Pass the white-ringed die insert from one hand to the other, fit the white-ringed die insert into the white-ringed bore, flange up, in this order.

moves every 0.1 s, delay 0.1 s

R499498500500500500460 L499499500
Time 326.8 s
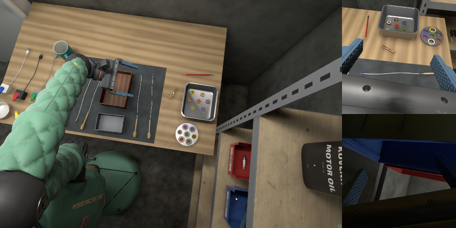C579 R590702187554561559416540536110e505750077 L465694323585553493482514403110e430588229

R493498502500500500460
R484498505500500500460
R472498509500500500460 L498498499
R462497513500500500466 L498498499
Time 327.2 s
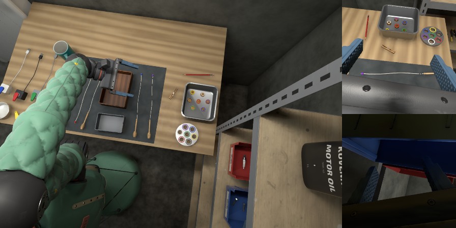C579 R586702188554561559416540536070e505751077 L465695324584553493482514403110e430588230

R454497518
R451498522e500508505
R449499526500499501500e502508511
R451501529501499502500
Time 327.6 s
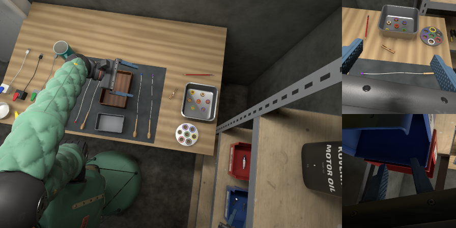C579 R567702196554561559416540536036e504752077 L465694323584553493483514403110e430588229

R453502534501499504500
R456505538501499505500
R460506543502498505500
R466508545502498505500e508510534
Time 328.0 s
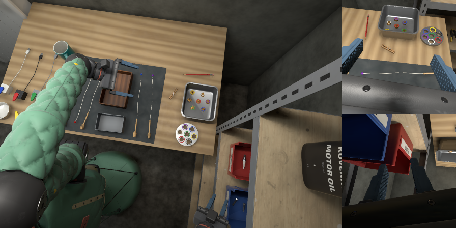C579 R549704210550562560413535535036e507753085 L465694323584553493483514403110e430588230

R472510549502498505500e508510540
R477512551502498506500e507510542
R482513552502498506500e506508542
R487514553502498506500e505508543
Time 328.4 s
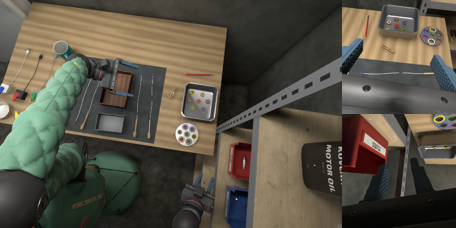C579 R538708231543564563410527534036e510755101 L465695324584553493483514403110e430588229

R491514553502498505500e503509543
R493514553502498505500e501509543
R495514553502498505500e500507541
R496514554502498505500e498509544
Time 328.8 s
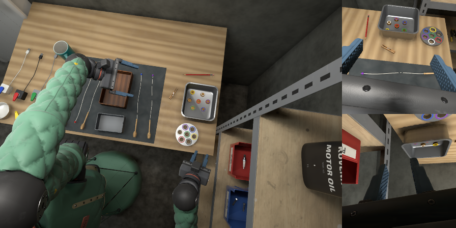C579 R535715253536566566407519532036e512758119 L465694324584553493483514403110e430588229

R498514552502498505500
R500514554502498505500
R503514553502499505500
R505514552503499505500
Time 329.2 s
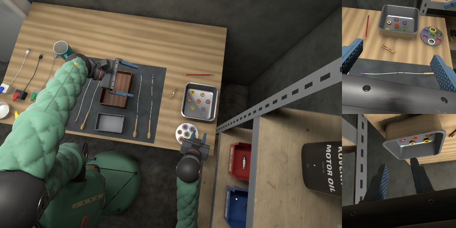C579 R535722276529567568405511530036e511760137 L465695324584553493483514403110e430588229

R507514552503499505500e492505543
R509514552502499505500e491503544
R509514551502499504500e497488533
R509515550502499503500e502475525
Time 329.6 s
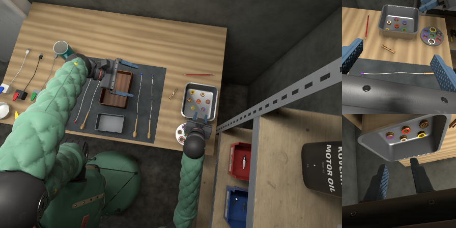C579 R538728298523568570404503528036e508760154 L465695324584553493483514403110e430589228

R510515545e504470519
R509515540501499501500e500478523
R508514532e498485521
R506514527e498486517
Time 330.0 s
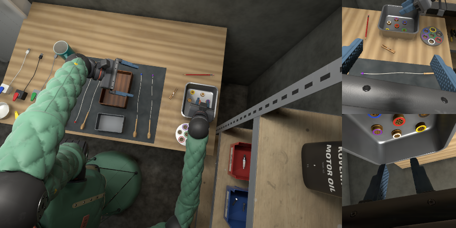C579 R542735316520567571404500527036e509750163 L465694324584553493483514403110e430589228

R505513519e499488511
R503511511
R501507505
R500502501
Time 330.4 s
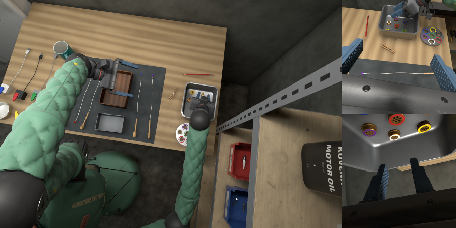C579 R544742324520567571404500527036e509745168 L465695324584553493483514403110e430588228

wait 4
R499497498
R498496498
hold
hold
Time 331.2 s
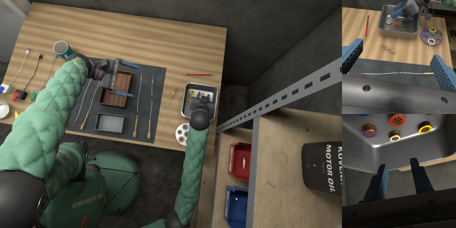C579 R544742324520567571404500527036e509746168 L465695324584553493482514403110e430588228

R499498499
hold
R500501500
R501508504
R501515507
R502519508
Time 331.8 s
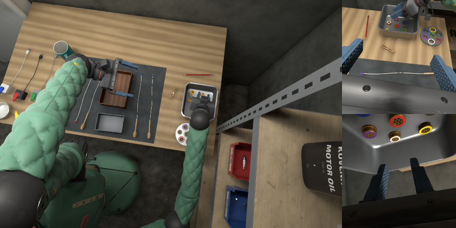C579 R544743325520567572404500527036e508746169 L465694324584553493483514403110e430588228

R502519508
R501517507
R501513506
R501511505
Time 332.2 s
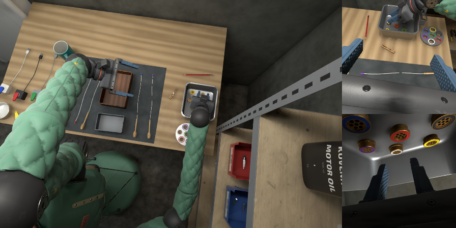C579 R545751329520567571404500527036e507749172 L465695324584553493482514403110e430588228

R500508504
R499505502
R500503501
hold
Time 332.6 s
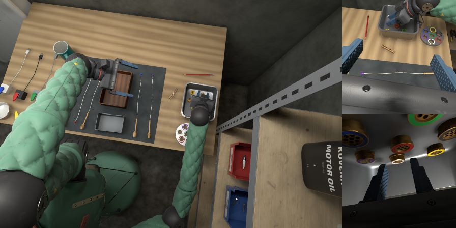C579 R546755331520567571404500527036e505751173 L465695324584553493483514403110e430588228

R499499499
R498498499500501500464
hold
R499498499
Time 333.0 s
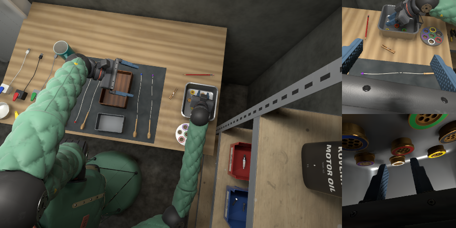C579 R546756331520567571404500528035e505751173 L465694324584553493483514403110e430588228

hold
hold
hold
R498489497 L503499499e516506502
R497478495500499499500 L507499500e528510501
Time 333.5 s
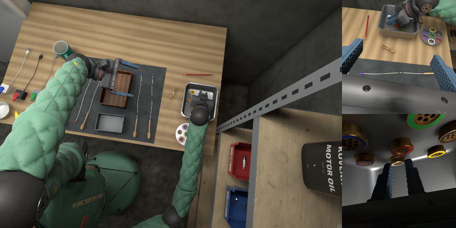C579 R546756331521567571404500528021e505751173 L465694324584553493482514403110e430588228

R496470493499498496500 L512500500499500501500e541515500
R496468492498496492500 L515500500498500502500e549518499
R494471493497492486500 L517501499496501503500e552522499
R493478494496490482500 L517500499495501504500e540518500
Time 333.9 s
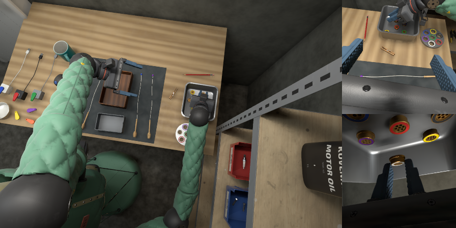C579 R545746328522567571403506525021e508746171 L470695324584554492482513402110e443593226

R492483495495489480500 L516501499493501505500e528514502
R492485495495488479500 L515500499492501505500e520510503
R493486495495488478500 L515501499491501506500e519510505
R493488495495488478500 L515500499491501507460e519509505
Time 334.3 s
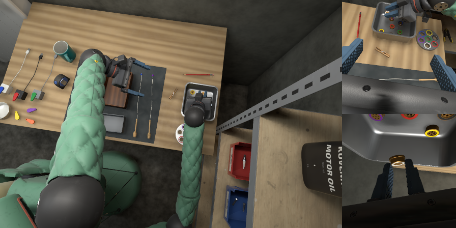C579 R543739327529564571406533509021e510738168 L477696324580559485480502402110e454598226

R493487495495488478500 L517501498491501508460e521510505
R493489494495488478500 L518501498490501508460e521510507
R493489494495488479500 L518501498490501508500e519510509
R492489494495488478500 L517501498489501508460
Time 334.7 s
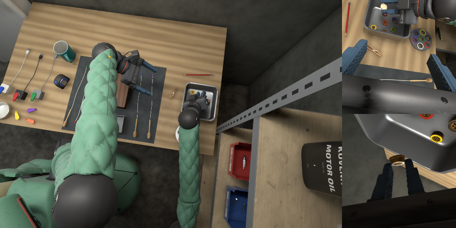C579 R541735325537559572421561491021e513730163 L485697324573564476480487403087e459601227

R492489494495488479500 L516500499490501508470
R493490493495488478500 L517500499490502508500
R493490493495488479500 L518500498490502508500
R493490492494488478500 L518500498489501508500
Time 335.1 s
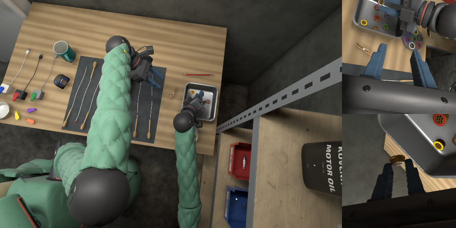C579 R538731323542552575446580474021e515723157 L492698323564568465480470407040e465604230

R493490492494488478500 L517500498489501508500
R491491493495488478500 L517500498489501508500
R493491493495488479500 L517501498490501508500
R493491492495488479500 L517500497490501508500e514509516
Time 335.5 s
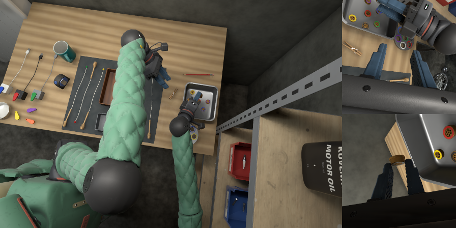C579 R535728320544544578479590461021e516714152 L500699323555569452483453413040e470607234

R493491491495488478500 L517500497490502508500e505502521
R492492491495488478500 L516500497490502508500e498496525
R492492492495488478500 L515500497490501507500e500498524
R492491492495488479500 L514500497491500507500e499499525
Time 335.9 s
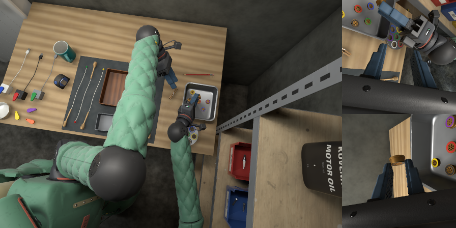C579 R533726317543537583514588454021e517706146 L508700322545567441488440421040e471607241

R494492491495488479500 L514500497492501506500e497498526
R494492491495488479500 L513499497492501506500e501501524
R493492491494488478500 L512499497492501506500
R493493491494488478500 L512500497493501506500
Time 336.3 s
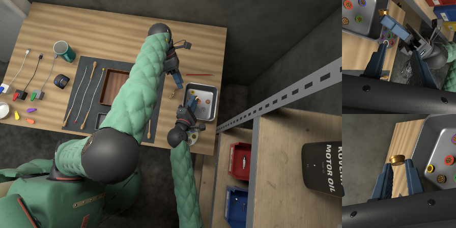C579 R531723314538530587547575453021e516697140 L514700321538563433493429430040e468605249

R493492491495488479500 L513501496494501505500e505505519
R494493491495488480500e500496491 L513501495494500504500e496499524
R493492492496490481500e502504490 L512501495495500503500e500501521
R493494492496491483500e502506492 L513502494496500503500
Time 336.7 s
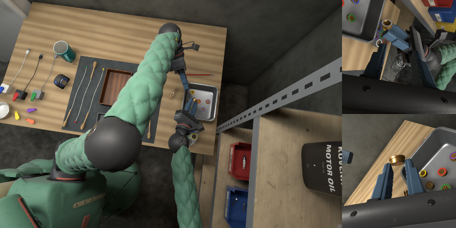C579 R529720310532526591574552459021e515689135 L520701320533559426498422437040e468605256

R494493492497492485500e501503493 L512505493497500502500
R494493492497492487500e501503492 L510505492498500501500
R493492492498494489500e501504493 L506504491
R491491492498495491500e500501495 L502503491500500500500
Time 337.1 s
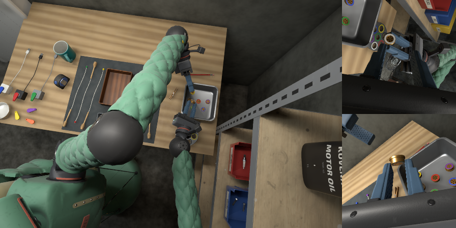C579 R526719307527525593589532466021e516690131 L525704318530556423501419441040e470606258

R490491492498496494500e500499493 L499503492
R491491492499498496500e499495495 L499502494
R495494495500499498500e499496498
L499500498
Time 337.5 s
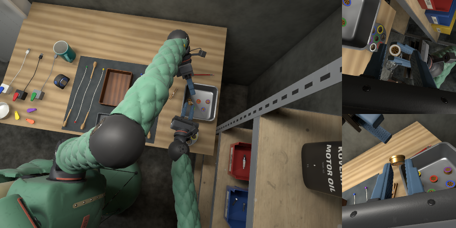C579 R523715304524524594593523471021e515689128 L526705315530556423501419441040e471607256

R499499499
hold
hold
hold
L498498498
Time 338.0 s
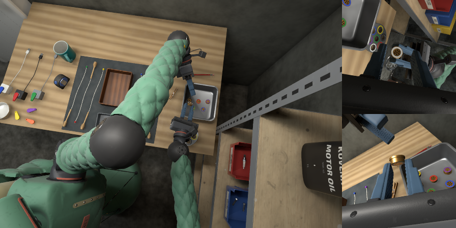C579 R523715304523524594593522471021e515688127 L526706315530556423501419441040e471607256

L497497498
hold
L498497499
hold
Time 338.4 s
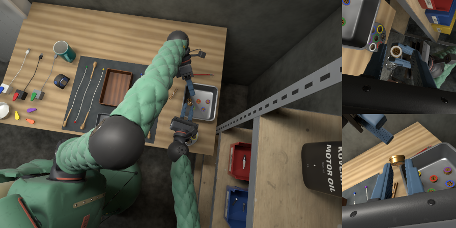C579 R523715304523524594593522471021e515688127 L526705314530556423501419441040e470607255

hold
L499503493
L499508486
L499510483
L499509485
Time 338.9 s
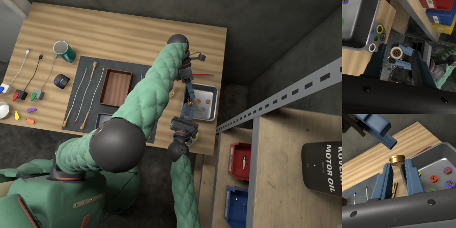C579 R523715304523524594593522471021e515688127 L526708311530556423501419441040e471607254

L499508487499500500500
L499506489
L498504492
L498502494
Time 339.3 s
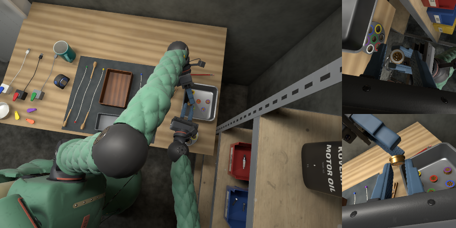C579 R523715304523524594593522471021e515688127 L526712306530556423501419442040e472608251

L498500496
hold
hold
L499498499501500500460
hold
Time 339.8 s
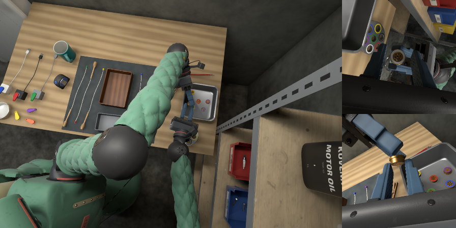C579 R523715304523524594593522471021e515688127 L526712305530556423501419442040e472608250

L499498499
hold
hold
hold
R499498499500500500519
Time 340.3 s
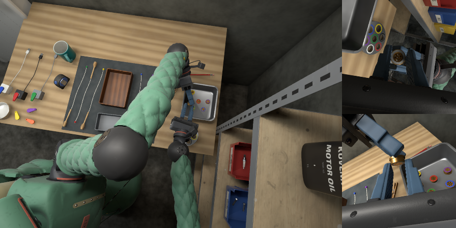C579 R523715304523524594593522471021e515688127 L526712305530556423501419441024e472608250

hold
hold
hold
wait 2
R497499495
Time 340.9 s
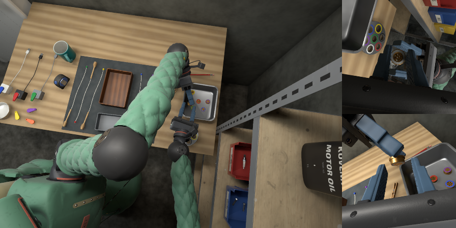C579 R523715304523524594593522471040e515688127 L526712305530556423501419441024e472608250

R495501487
R494501485 Le502501510
R496500490 Le495496517
R497498497500500499500 Le489493522
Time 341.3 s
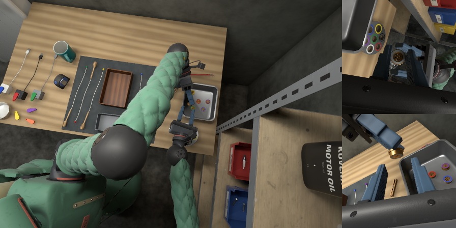C579 R522716300523524594593522471040e515689124 L526712305530556423501419441024e472608250

Le487493522
R498499495 L499499500500500500500e491496519
R498500480e502516482 L498500498e503503508
R499502465e502521467 L496504494502501499500e513508495
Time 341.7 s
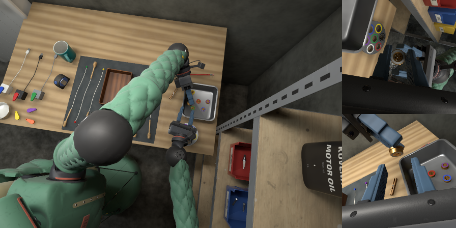C579 R521716299524524594593521471040e515690122 L526713306530556423501419442024e464603258

R502504453 L493510486507504496500
R504503451 L489515481511506494500
R506503452 L487516481513507492500e508505475
R507502456 L487514483514508491500e515510464
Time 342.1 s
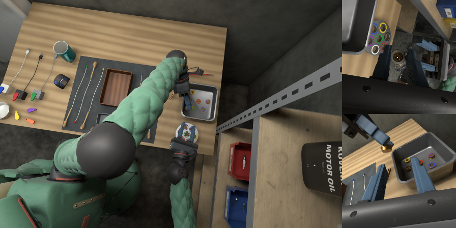C579 R523718280524524594593522471040e515695106 L523718300529562427493426434024e466603251

R509502460 L489514483515509491500e519515456
R509502466e492502468 L491514483515509491500e514512459
R508501471e493507473 L491514483515509491500e505508467
R506500476e493503476 L489514484515509491500
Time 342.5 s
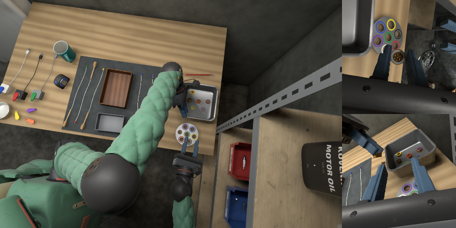C579 R527719265524524594593522471040e511695089 L519724293530572438475443422024e469606236

R503500482e494498482 L489514484515508491500
R502499487e496499489 L490515485515508491500
R500499493 L491516485515509491500e499504474
L491517486515509491500e492498484
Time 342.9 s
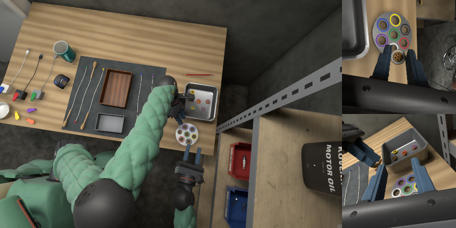C579 R528719258524524594593521471040e509696082 L515731287533580450459465416024e466606223

L492517487514508491500e487494492
L493516489514508492500e490495494
L493519490513507493500e494497497
L494519491511506493500e502501498
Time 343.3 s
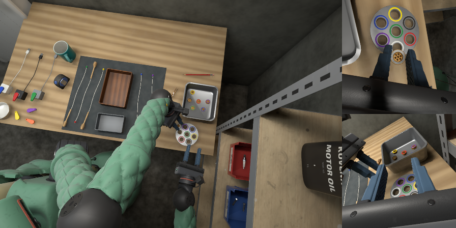C579 R528720258524524594593522471040e509696081 L513739282538585463446488417024e460604218

R500499499 L495523493508504495500e512507500
R500499499 L496523495505503497500e520512501
L498520497e524516499
L499513499e522516496
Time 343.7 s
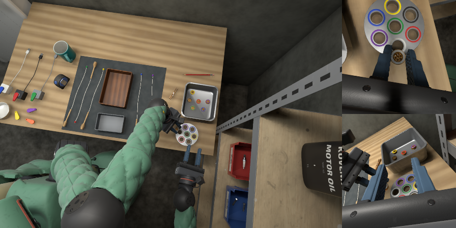C579 R529720257524524594593522471040e509696081 L511748280541586469441499419024e462604219

L499506499e516512496
hold
L498498500
hold
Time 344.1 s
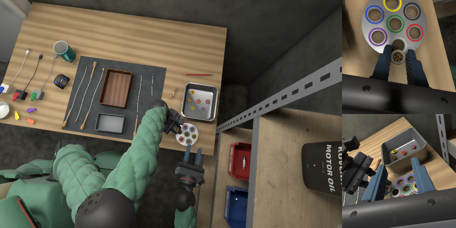C579 R529720257524524594593522471040e509696081 L511751279541586469441499419024e466608218

hold
hold
R499499500 L500499500
R499500500 L500499500
L500499500
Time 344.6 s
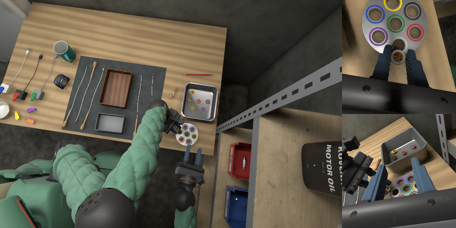C579 R529720258524524594593522471040e509696081 L511751280541586469441499419024e467608218

R499499500
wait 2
L500499499
L502500498
L503501497
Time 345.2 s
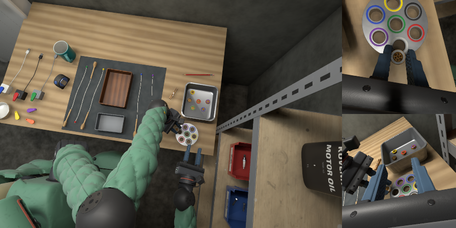C579 R529720258524524594593522471040e509696081 L512752280541586469441499419024e467608218

L503501496
L502500496
L502500496501500499500
L502500497
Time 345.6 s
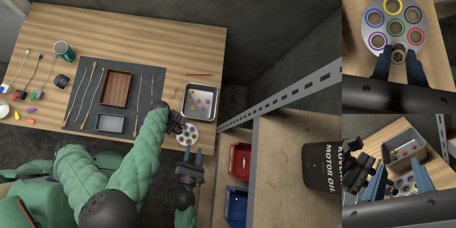C579 R529720258524524594593522471040e509696081 L513753278541586469441499419024e468609217

L502500497
L503500497
L503501497
L502502497
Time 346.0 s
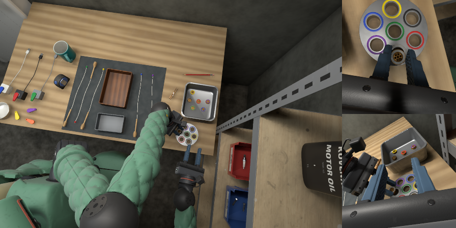C579 R529720258524524594593522471040e509696081 L515753277542586470441500419024e468610215

L501502498
L500501498
L500500499
L500500499499500498500
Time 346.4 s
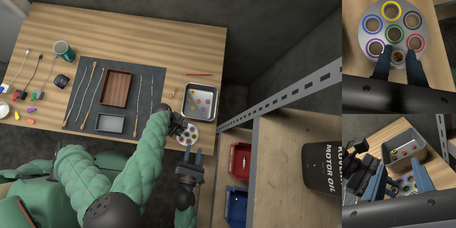C579 R529720258524524594593522471040e509696081 L516755276542586470441500419024e469610215

L499500500496500495500
L498501500494500492500
L498502501494500492500e508498533
L498501501496500494500
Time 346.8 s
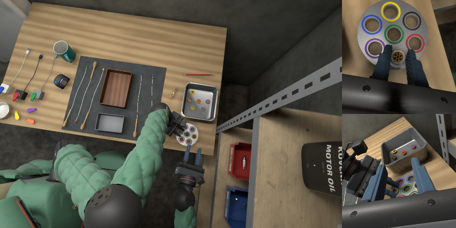C579 R529720258524524594593522471040e509696081 L516755276547582466441500419024e470610221

L499500500
L499498499500500500500
hold
R499499499
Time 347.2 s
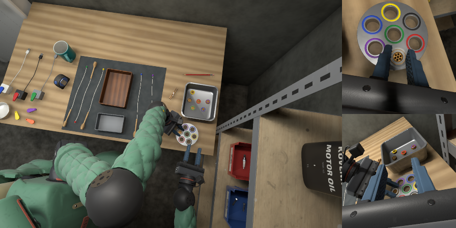C579 R529720258524524594593522471040e509696081 L515756277551578463441500419024e471608228

R499498499
hold
hold
L499498500500500499516
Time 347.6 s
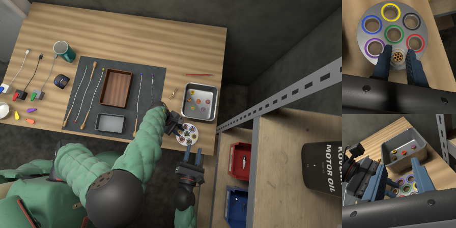C579 R529720258524524594593522471040e509696081 L516756276550578463441500419024e471608227

hold
hold
hold
hold
L498491500
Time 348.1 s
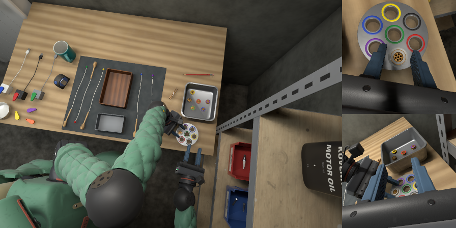C579 R529720258524524594593522471040e509696081 L516756277551578463441500419040e471608228

L497480500
L494467503
L489458506e469483486
L486454509e466482488
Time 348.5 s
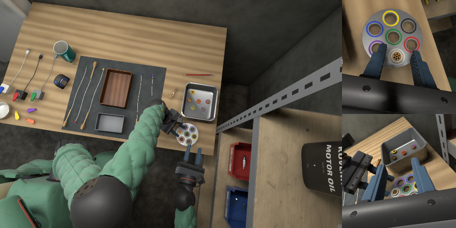C579 R529720258524524594593522471040e509696081 L514746278551578463441500419040e465605224

L484455510e468485488
L486463509e476489490
L489471508e483493493
L494482505e493497496
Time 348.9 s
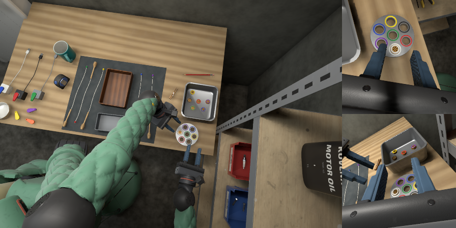C579 R529720258524524594593522471040e509696081 L508730282551578463441501419040e449597220

hold
hold
hold
hold
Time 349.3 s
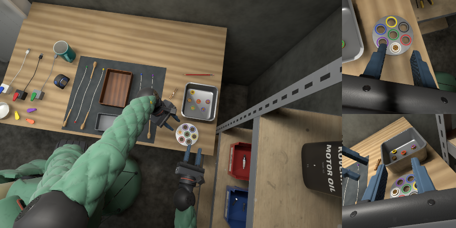C579 R529720258524524594593522471040e509696081 L508727283551578463441500419040e446596219

hold
L498498499
L498498499
L498498499
hold
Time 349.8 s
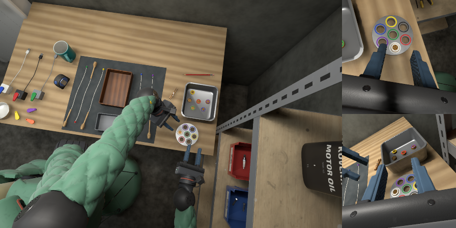C579 R529720258524524594593522471040e509696081 L507727282551578463441500419040e446596219

hold
hold
hold
hold
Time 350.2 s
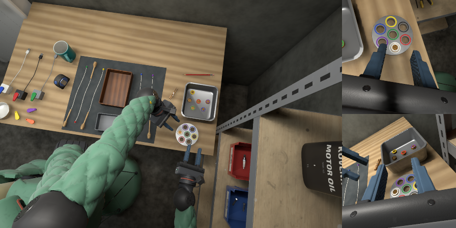C579 R529720258524524594593522471040e509696081 L507727282551578463441500419040e446596219

hold
hold
hold
hold
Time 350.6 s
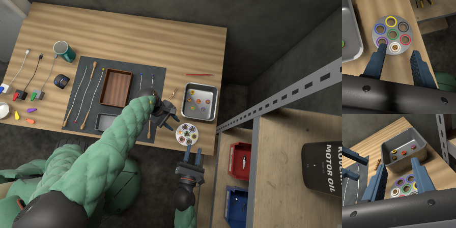C579 R529720258524524594593522471040e509696081 L507727282551578463441500419040e446596219

done
